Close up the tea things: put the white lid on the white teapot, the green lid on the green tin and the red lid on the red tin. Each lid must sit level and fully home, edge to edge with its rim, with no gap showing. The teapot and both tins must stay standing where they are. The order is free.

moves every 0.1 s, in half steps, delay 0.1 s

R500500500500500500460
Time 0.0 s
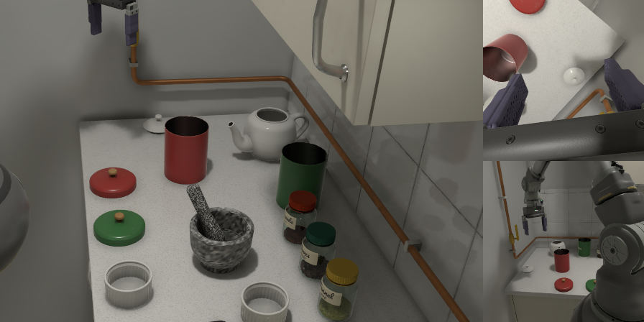C530 R435639616500600500414500551094e399542550

R504510503504498499460
R507526505511496495460
R515552510519494493460
R522572517528490490478
R528590528534488488500
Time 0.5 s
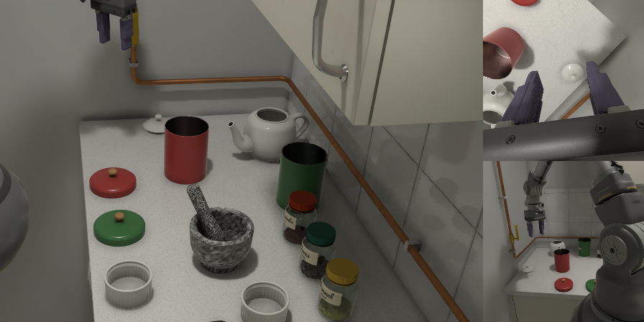C530 R437646618503600509412498548054e400542550

R531600539538486485500
R534604547543486484500
R533604553543486484500
R535602557545486484500
R534600561545486484500
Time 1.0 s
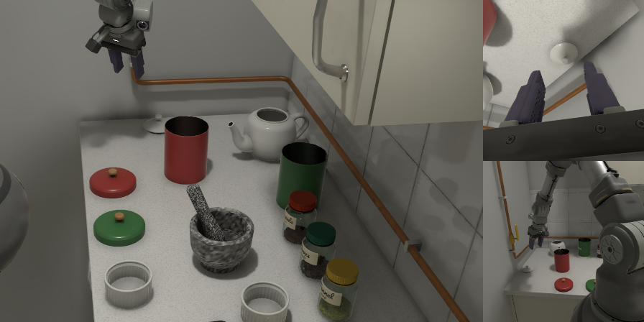C530 R444668628511592537408496538048e413551555

R534598563545486484500
R534594565545486484500
R535592569545484484500
R535590571547484484500
R533584569545486484500
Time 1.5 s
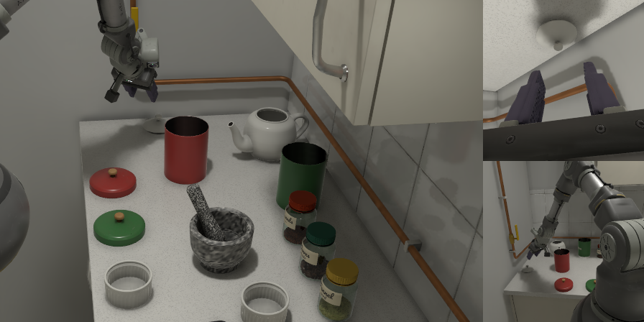C530 R451688642515575565403497526048e436574558

R530578563542488486500
R523564554536490489500
R518552543528490490500
R512532528519494493500
R506518515
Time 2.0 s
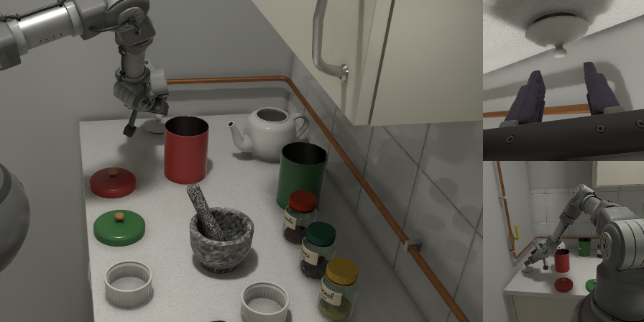C530 R456702653515556581402500518048e449600556

hold
R502500500502500500500
hold
hold
R501512510
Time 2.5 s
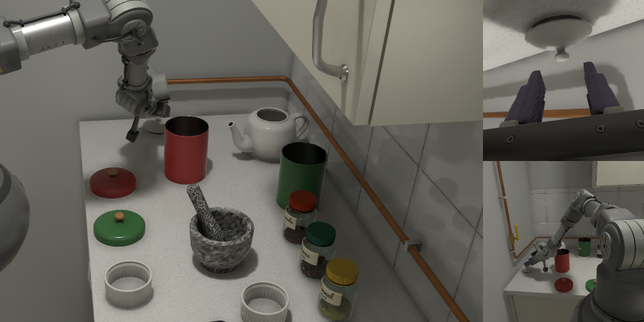C530 R456703654515555583402500518048e450602556

R503524521
R504532527
R505530525
R504520519
R500514512
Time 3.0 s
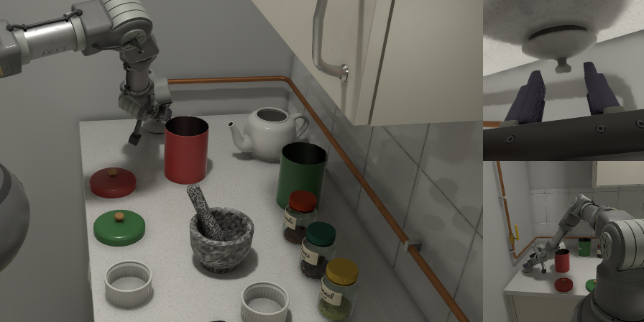C530 R457708658515555583402500517048e449608559

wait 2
R500500500
R500500500500500500460
R500500500500500500460
R500500500500500500460
hold
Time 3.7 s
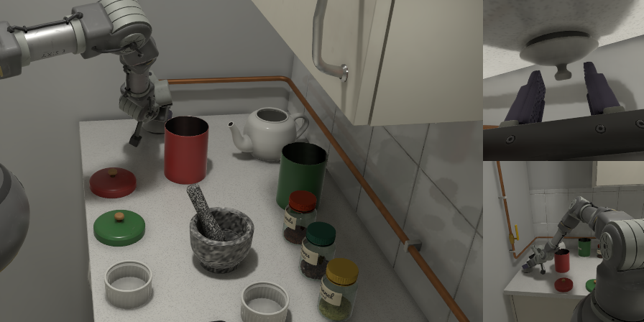C530 R457709659515555583402500517038e449609560

R500498500500500500473
hold
hold
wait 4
R503488494
R508472489
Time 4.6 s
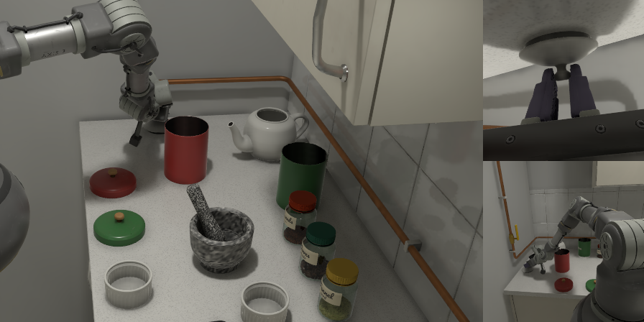C530 R457709659515555582402500517019e449609559

R519450480500504500500
R530430474500510500500
R545414466500518500500
R560402460500524500500
R576400458500526500500
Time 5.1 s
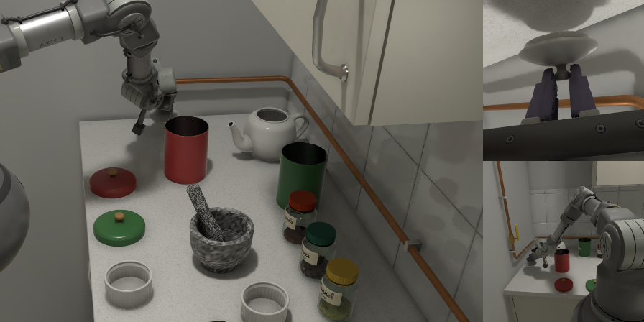C530 R465694653522554581403500526019e448595555

R591404458500528500500
R602414459500528500500
R612424461500528500500
R620436462500526500500
R624450462500526500500
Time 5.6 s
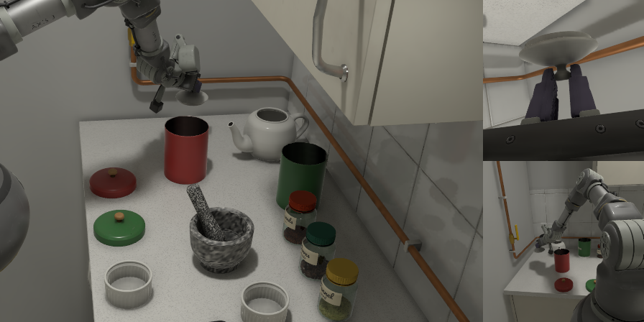C530 R486677645537555575410500544019e446581548

R630464463500526498500
R632478463500524498500
R632492463500524498500
R632506462500524500500
R622518462500522500500
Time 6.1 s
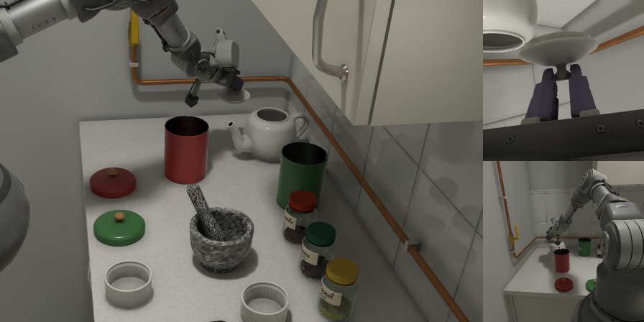C530 R514673637550555567420500559019e449584545

R610524464500520498500
R587526469500516498500
R564522476500512498500
R534514486
R515506494
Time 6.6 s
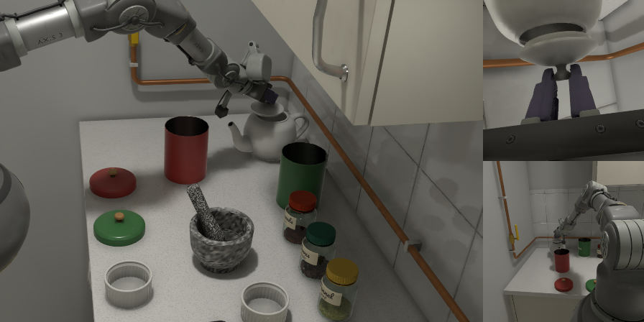C530 R532677631557555562426500568019e453594545

hold
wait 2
R500500502
R503502506
R505502509
R507504509
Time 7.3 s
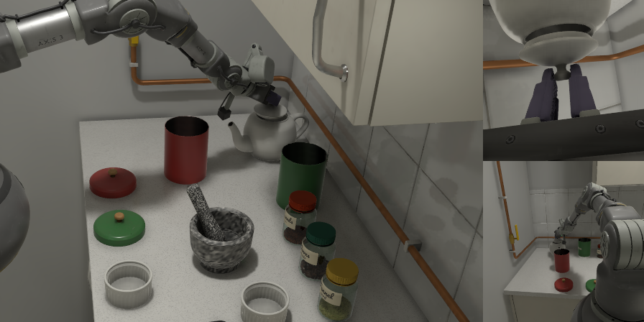C530 R533678632557554561427500568019e453596546

R505506509
R505510505
R502512502
R502512500
R500512500
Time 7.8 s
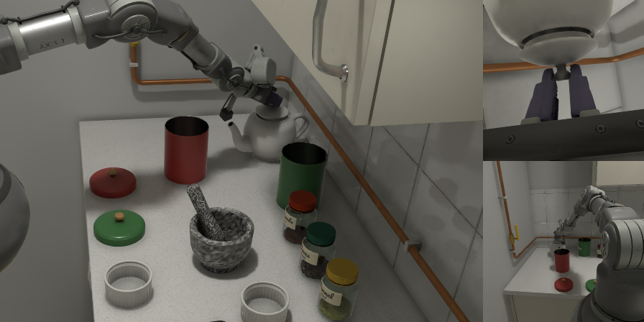C530 R534680633557555561427500568019e453599547

R500512500
R498512500
R498510500
R498510500
R498514500
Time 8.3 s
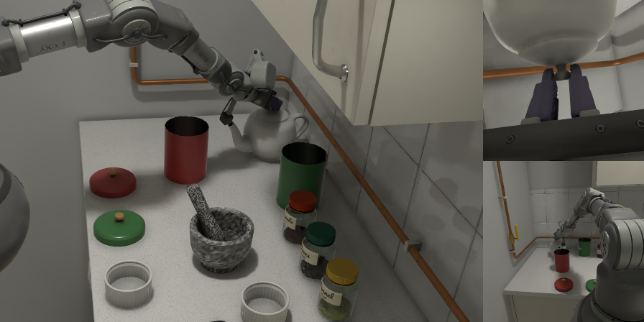C530 R534682633557554562427500568019e454600547

R500500500500500500500
hold
hold
hold
hold
hold
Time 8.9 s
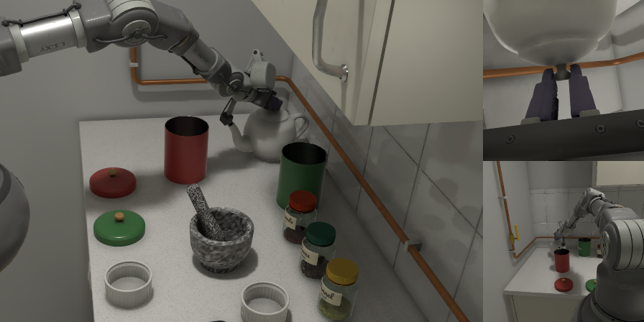C530 R534682633557554562427500568019e454600547

R498500500500500500517
hold
hold
hold
R500498498
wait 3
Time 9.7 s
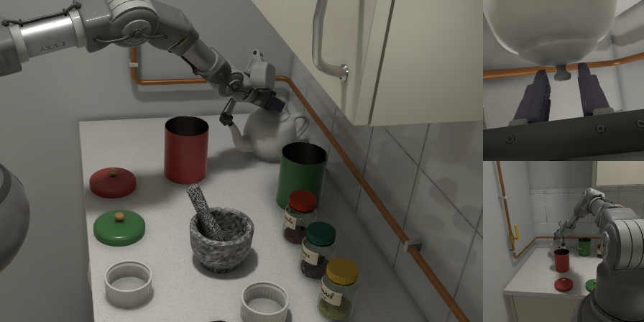C530 R534682633557554562427500568036e454600547

R493486495500500500512
R484472486
R467456473500502500500
R447448460500504502500
R424448451498508502500
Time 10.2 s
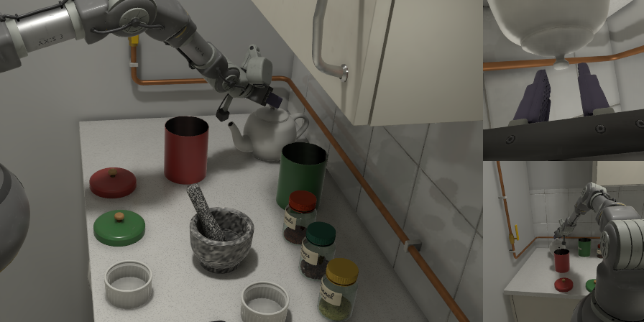C530 R530676630558554561427500569048e452590545

R405454443497510504500
R393468439497512504500
R390480437497514504500
R385490440497514504500
R383498442497514504500
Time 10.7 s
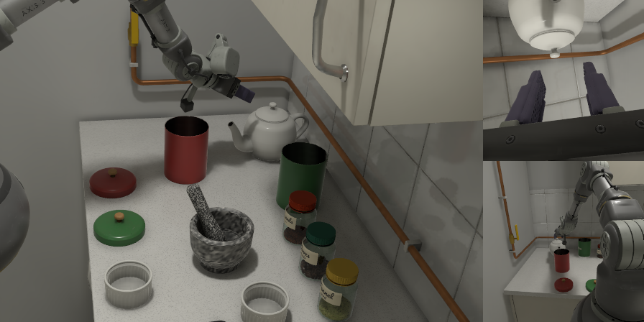C530 R508669617562555556434499575048e440569545

R381506441497514504500
R383512442495516503500
R383518442495516503500e457468518
R382524446497516504500e465478521
R385530444497516504500e472490525
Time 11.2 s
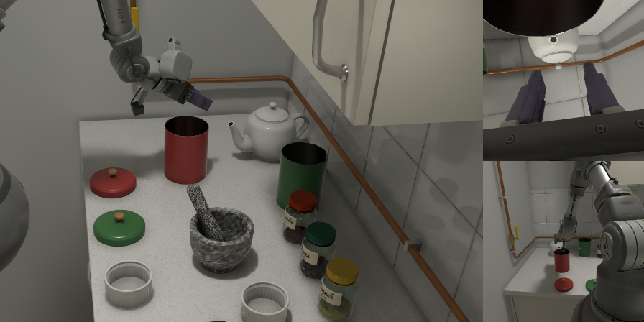C530 R483671605567557548442499582048e430559548

R386534444497518504500e475500533
R386540446495518503500e480510542
R386546446495518503500e487524549
R390554447495518503500
R392560447497520504500
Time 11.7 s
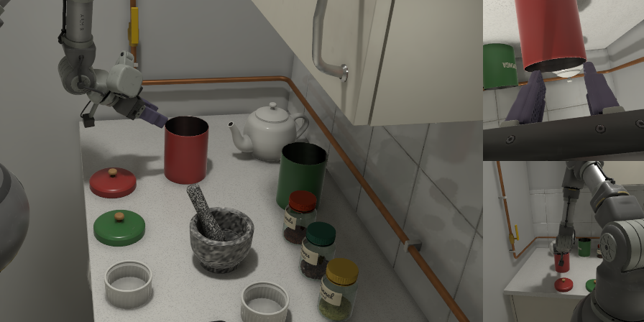C530 R460680593571560538453499588048e426562556

R396568449497520504500
R400574450497520504500
R413576456497520504500
R426576462497518504500
R445568470497516504500e501590555
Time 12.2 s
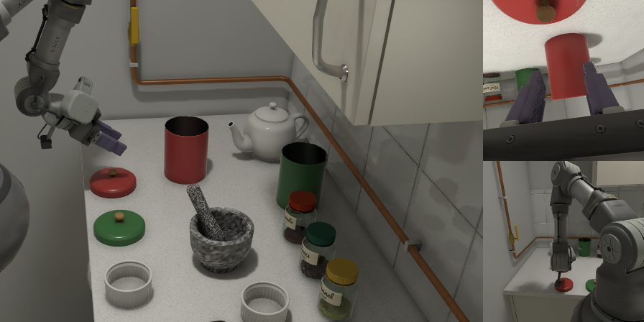C530 R440695583574562527466499594048e426579572

R461556476498512502500e505574539
R478534487
hold
R496504497
hold
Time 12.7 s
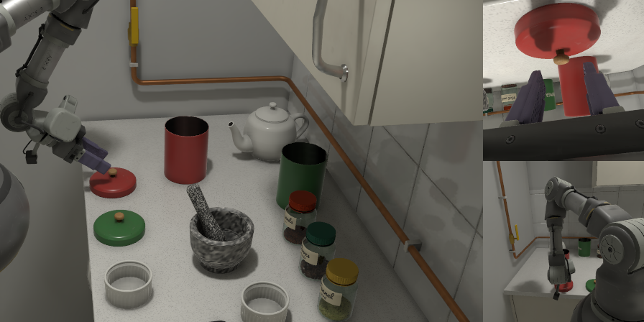C530 R435702580575562523471500596048e426589578

hold
R512512502
R524522505
R529530508
R527528508
R519520507
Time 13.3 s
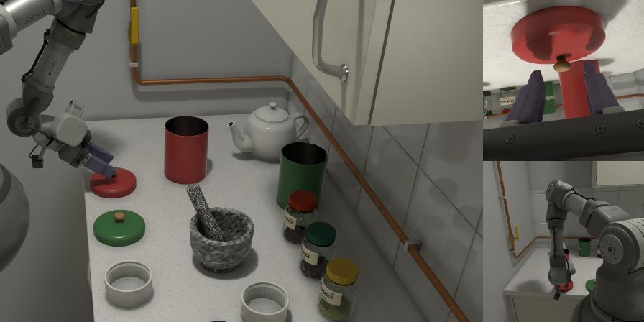C530 R439706581575563522471500596048e428592577

R514512504
hold
R502504500500500502500
hold
R500500500500500500460
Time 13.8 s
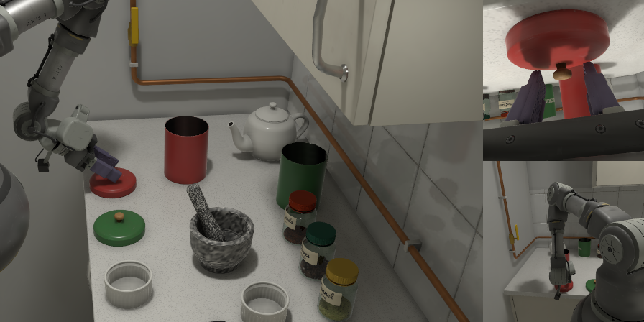C530 R441708582574563522471500596048e429593577

R500498500500500500460
R498498500500500500460
hold
hold
R500500500500500500472
hold
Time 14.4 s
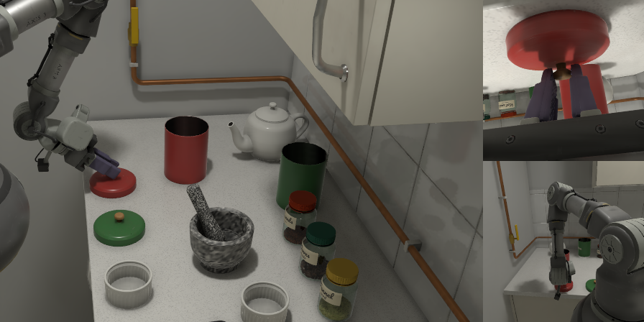C530 R441708582574563522471500596019e429593577

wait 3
R500488502
R499474508
R496448514500496500500
R497428522500492502500e484416470
R502406529497486504500e476386450
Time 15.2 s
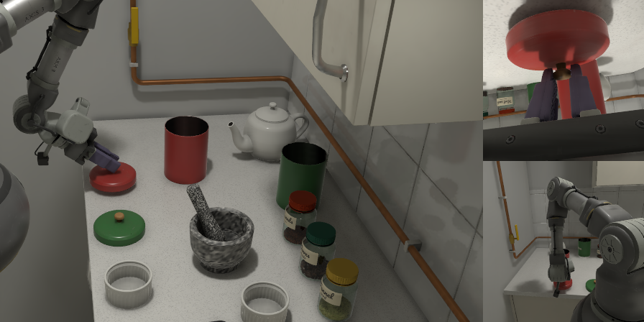C530 R440701584574563524469500595019e427585575

R512392534497484504500e469366431
R523384537497480504500e459360416
R535386539497480504500e454366405
R553394540499480504500
R571406540499480504500
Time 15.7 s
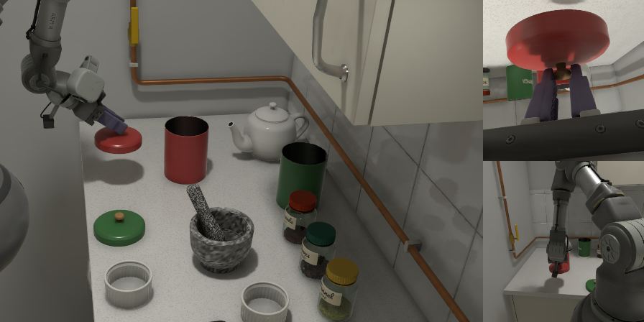C530 R447676593567567533456501590019e419557558

R590422538499480504500
R602440534497480506500
R613462530497480506500
R618482526497480504500
R614502522499482504500
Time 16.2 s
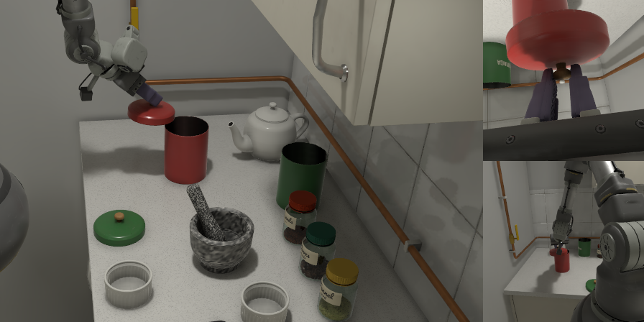C530 R467667599560570540444501583019e419549544

R603518518500484502500
R579528513500486502500
R555530512500490502500
R529522508
R512512504
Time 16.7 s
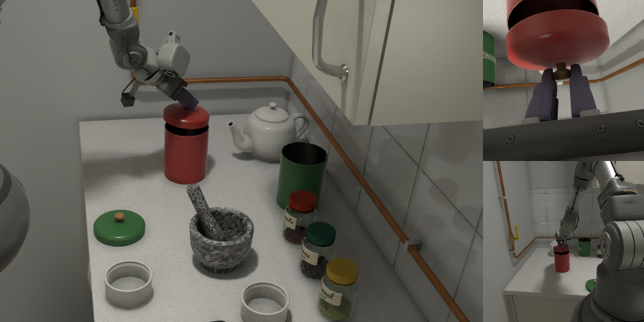C530 R483671602554571544437500577019e430555541

hold
hold
hold
hold
R500502500
R500506502
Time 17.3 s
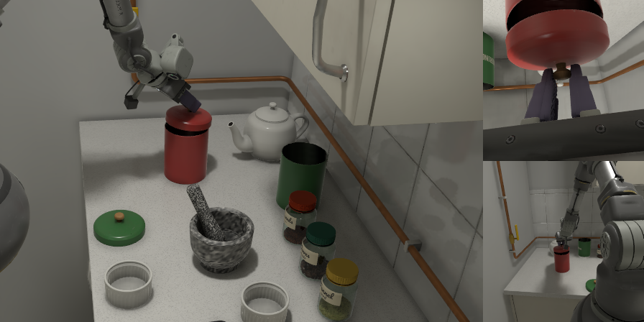C530 R483672602554571545437500577019e430556541

R500510502
R498512500
R496508497500498500500
R493506493
R491502493
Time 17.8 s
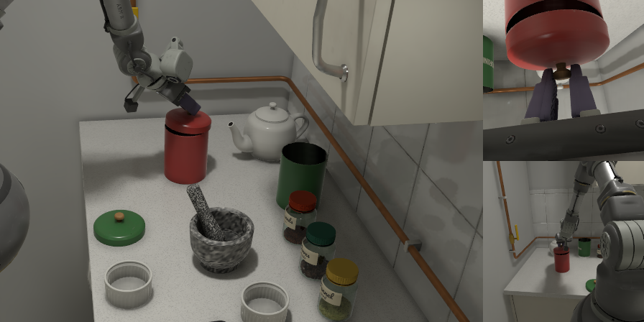C530 R483674602554571545436500577019e432557541

R491502493502500498500
R493504495505500495500
R495506495507500491500e522514487
R497508495510500489500
R497510495509500491500
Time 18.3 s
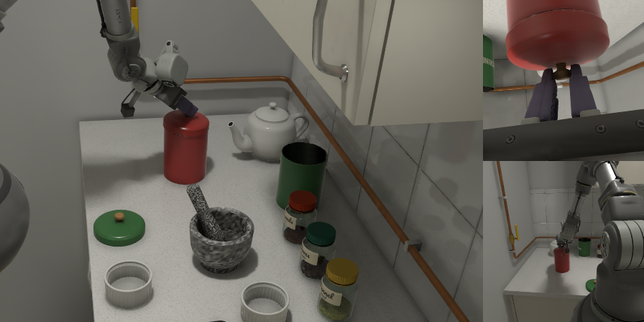C530 R482675601557567547436500577019e434559539

R498510498507500493500
R498512500
R498512500
R498514500
R500512500
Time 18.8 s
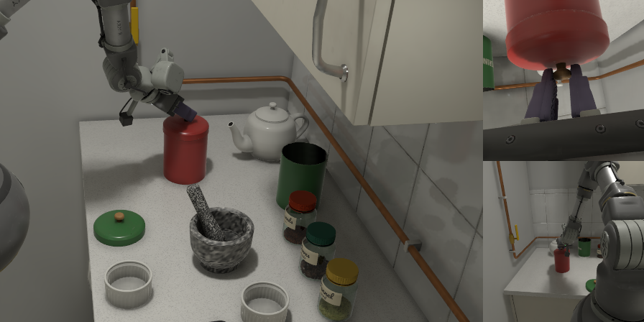C530 R481677601559564549436500577019e438563539

R500516500
R500518500
R500500500500500500500
hold
hold
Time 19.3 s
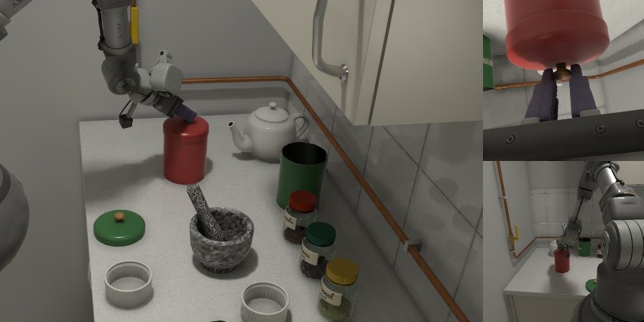C530 R481678601560563550436500577019e438563539

hold
hold
hold
R500500500500500502517
hold
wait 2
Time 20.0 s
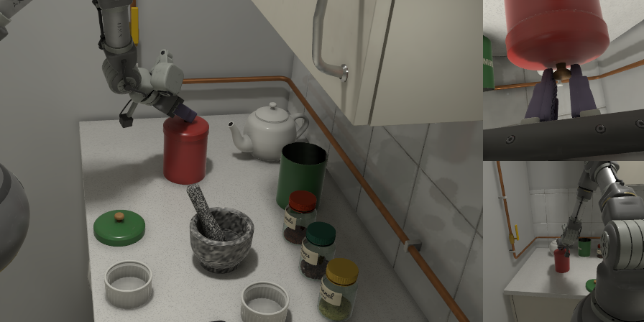C530 R481678601560563550436500577023e438563539

hold
hold
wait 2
R500484498500500500512
R497468494
R486460470500494500500
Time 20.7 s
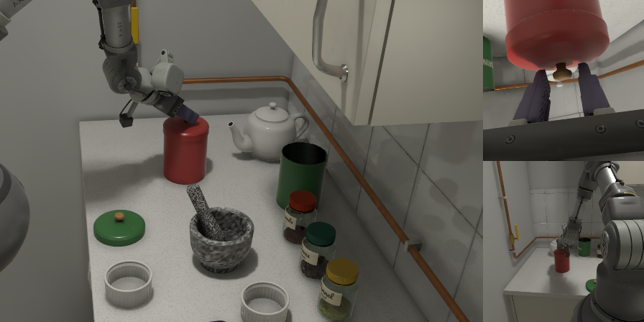C530 R482677601559563550436499577036e437561539

R472466442500486498500
R460490410500480498500
R452518393502476498500
R447540386504474499500e547526395
R443554387504472499500e557544393
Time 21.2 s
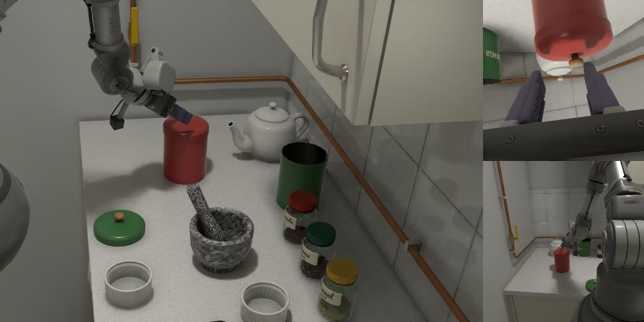C530 R475674586554563556428500569048e438558523

R443558387504474499500e555554392
R442562389502476500500e551562396
R442564391502478500500
R442566391502478500500
R440566389502480500500
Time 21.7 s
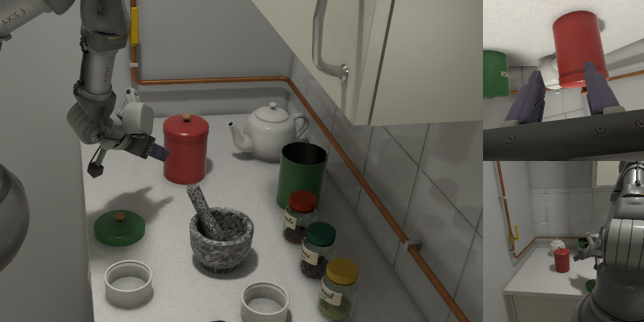C530 R463686562544561566417500556048e449570501

R440566391502482500500
R444560395502486500500
R448554406502488500500
R456542423502490500500
R465530443
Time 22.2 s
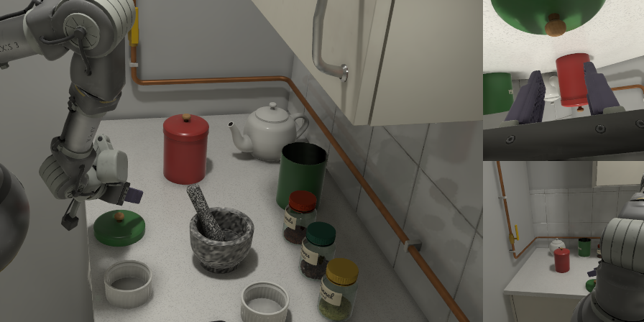C530 R450700538536560572411500545048e452585481

R479516465500496500500
hold
R497502495
hold
hold
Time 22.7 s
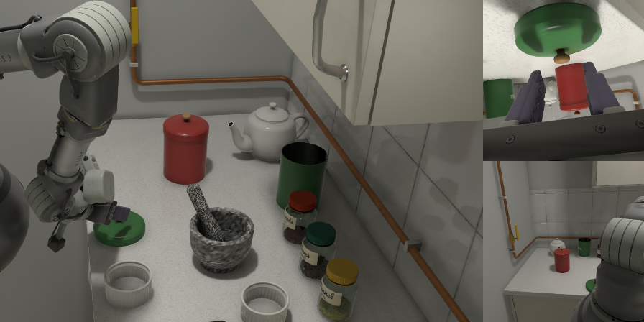C530 R448702534535560572410500544048e451587478

hold
R505510511
R509522519
R515530526
R513528526
R509520519
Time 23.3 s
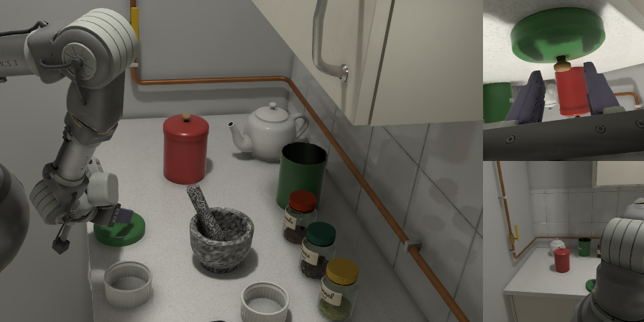C530 R450706538535560572410499544048e454592480

R504512513
R503506506
hold
hold
R500500500500500500460
R500500500500500500460
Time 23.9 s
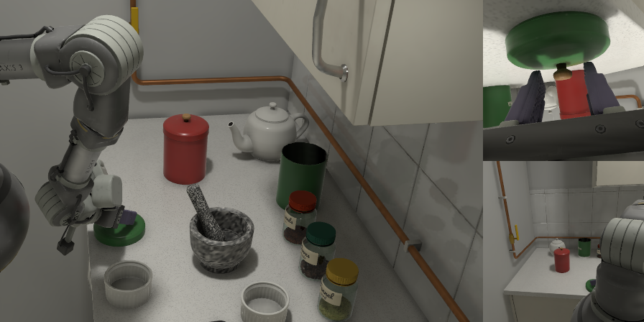C530 R450708539535560572410500544048e455594481

R500500500500500500460
hold
hold
R498500500500500500471
hold
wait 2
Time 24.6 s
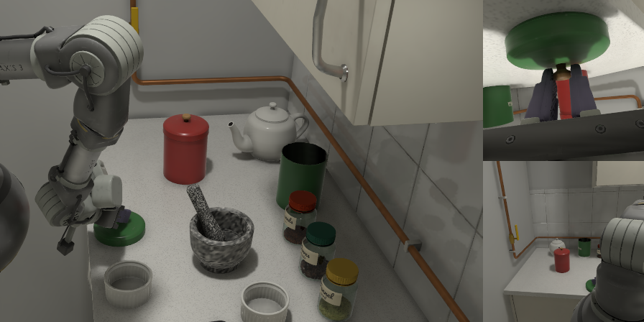C530 R450708539535560572410500544019e455594481

hold
R510488503
R519476509
R538458515500504500500
R554444521500508500500
R575430528498514502500
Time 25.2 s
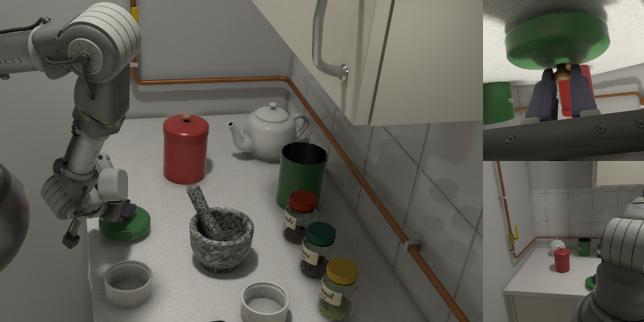C530 R456702541536560572411499545019e453586484

R592422535498520502500
R604420538498524502500
R609424541498524502500
R613428542498524502500
R615432542498526502500
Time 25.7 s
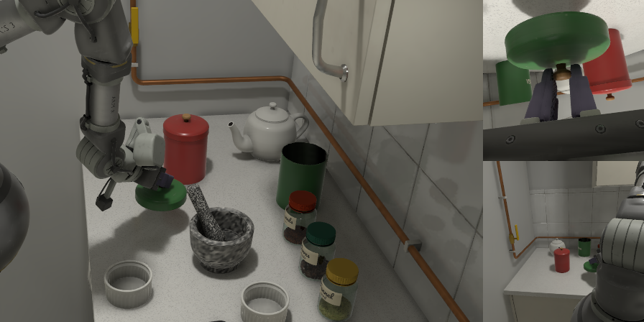C530 R477687549545562564419498558019e446568495

R617436544498526500500
R619440544498526500500
R621444545498526502500
R623450545498528502500
R625456545498528502500
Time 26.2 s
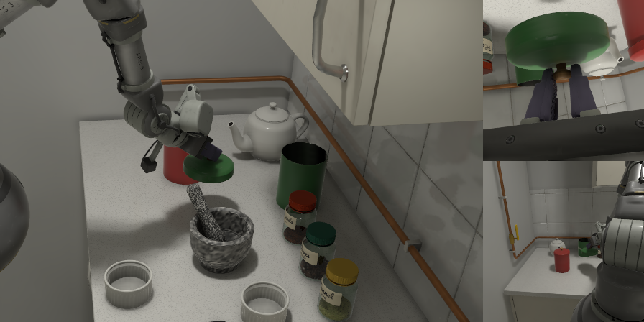C530 R502675559555564554431498573019e442561505

R625462545496528501500
R627468546496528501500
R627474546496530501500
R629484546496530501500
R629496546496530501500
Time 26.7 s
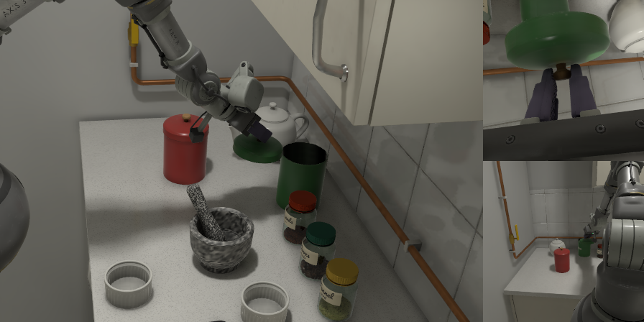C530 R529668569563567540447498585019e445564519

R621506543496528501500
R608516539498526500500
R584520532498522500500
R564520523498516498500
R537514511496510497500
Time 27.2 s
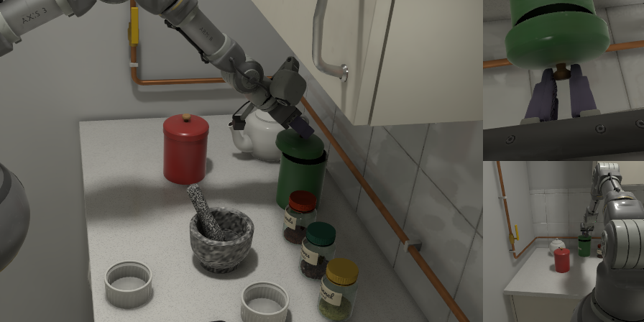C530 R551671577567568528463498593019e450578536

R518508502
hold
R500502498
R500502498500500500500
hold
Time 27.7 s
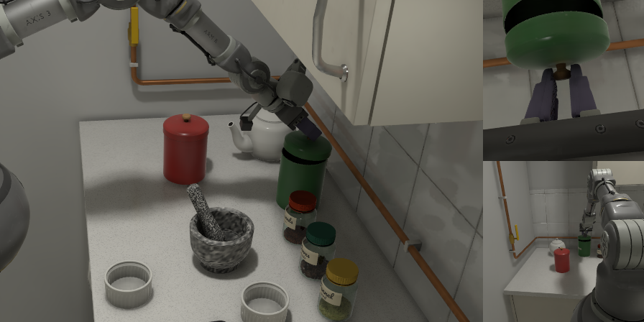C530 R553672578569568526465500594019e450581539

hold
hold
hold
R498502500501500496500
R498506498501500494500
R496508497
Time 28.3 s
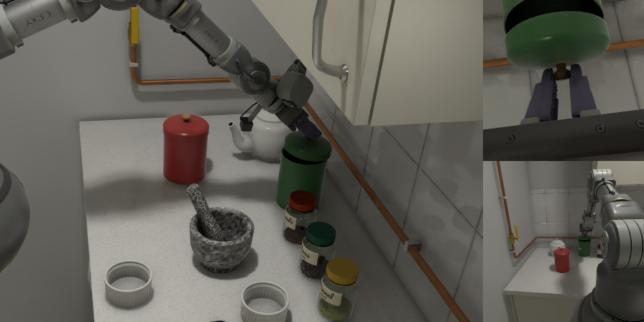C530 R553672578569567526465500594019e450581540

R494508497
R490506497
R488504496
R490502497502500498500
R492504499503500494500
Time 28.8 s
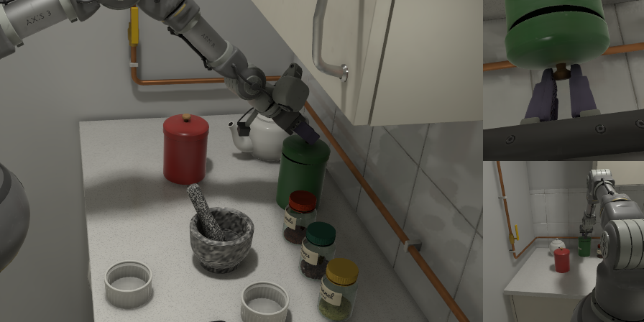C530 R552674577570566526465500594019e450581540

R492506497505500491500
R494508499504500486500
R494508497504500486500
R496510497503500490500
R498510498503500494500
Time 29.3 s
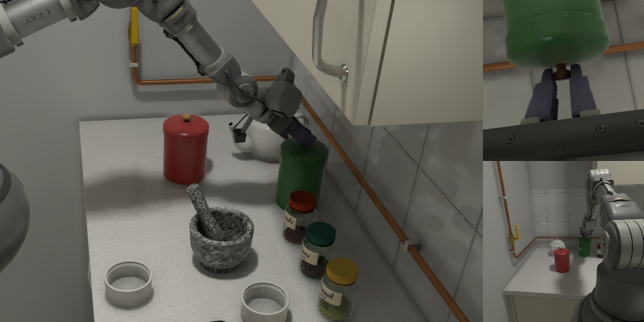C530 R551676577575560528465500594019e449581542

R500512500
R500512500
R500514500
R500514500
R500518500
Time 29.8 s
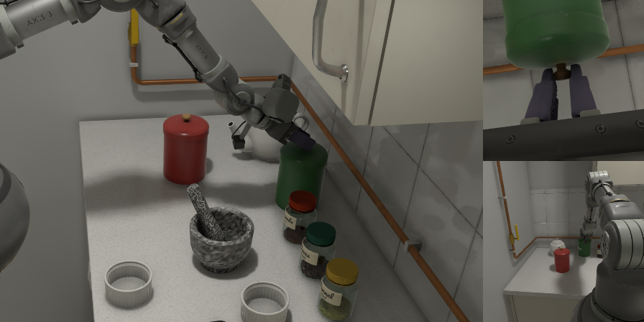C530 R551678577577558529465500594019e450583542

R500522500
R500500500
hold
hold
hold
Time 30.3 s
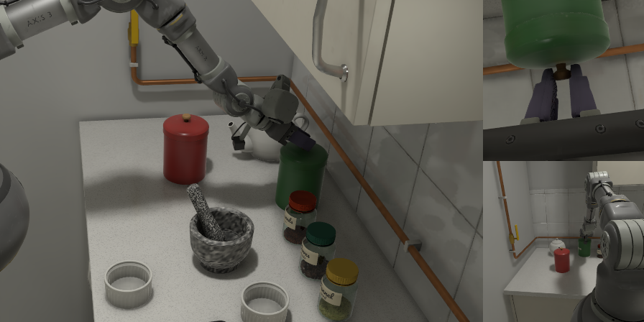C530 R551678577576558529465500594019e450583542

hold
hold
R500500500500500500517
hold
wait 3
R498500500
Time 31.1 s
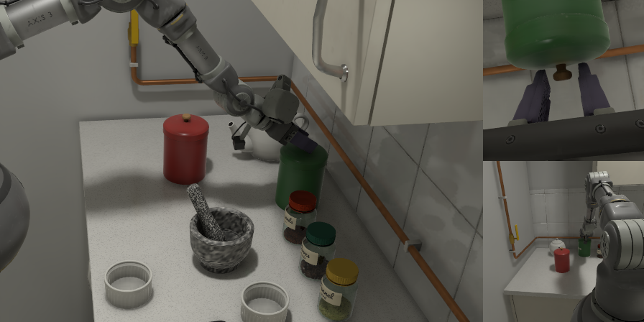C530 R551678577576558529465500594036e450583542

R494494497500500500540
R485486494500500500540
R469470490500500502536
R448454481
R435446477498500502500
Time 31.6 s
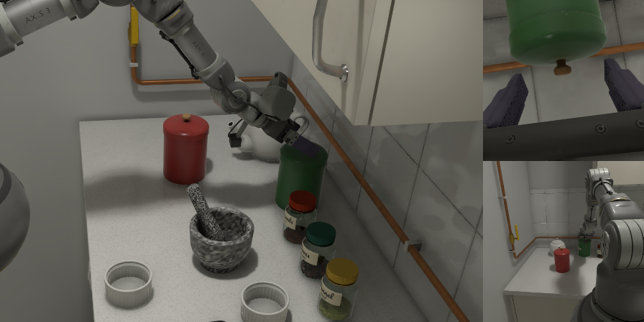C530 R545673575576558529465500594094e447577541

R427448474498500502500
R431458474
R442472478
R458484482500500502500
R475492491
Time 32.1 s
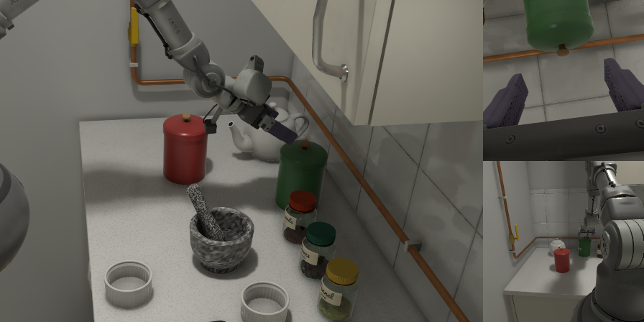C530 R533666570576559528465500594094e439564539

hold
hold
R500500500
hold
hold
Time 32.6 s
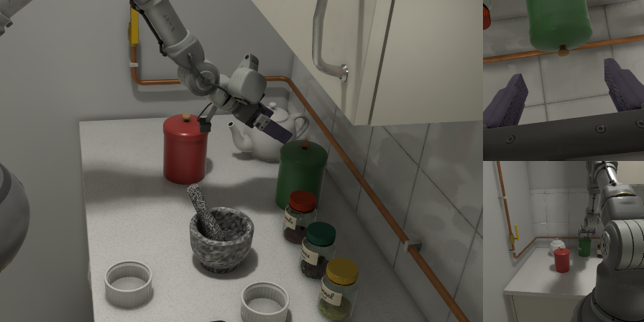C530 R532665570575559528465500594094e438563539

hold
hold
hold
hold
hold
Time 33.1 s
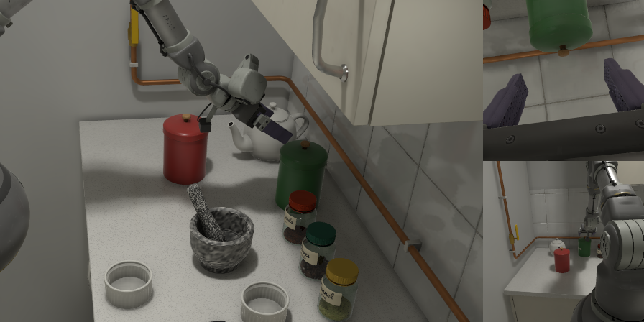C530 R532665570575559528465500594094e438563539

done
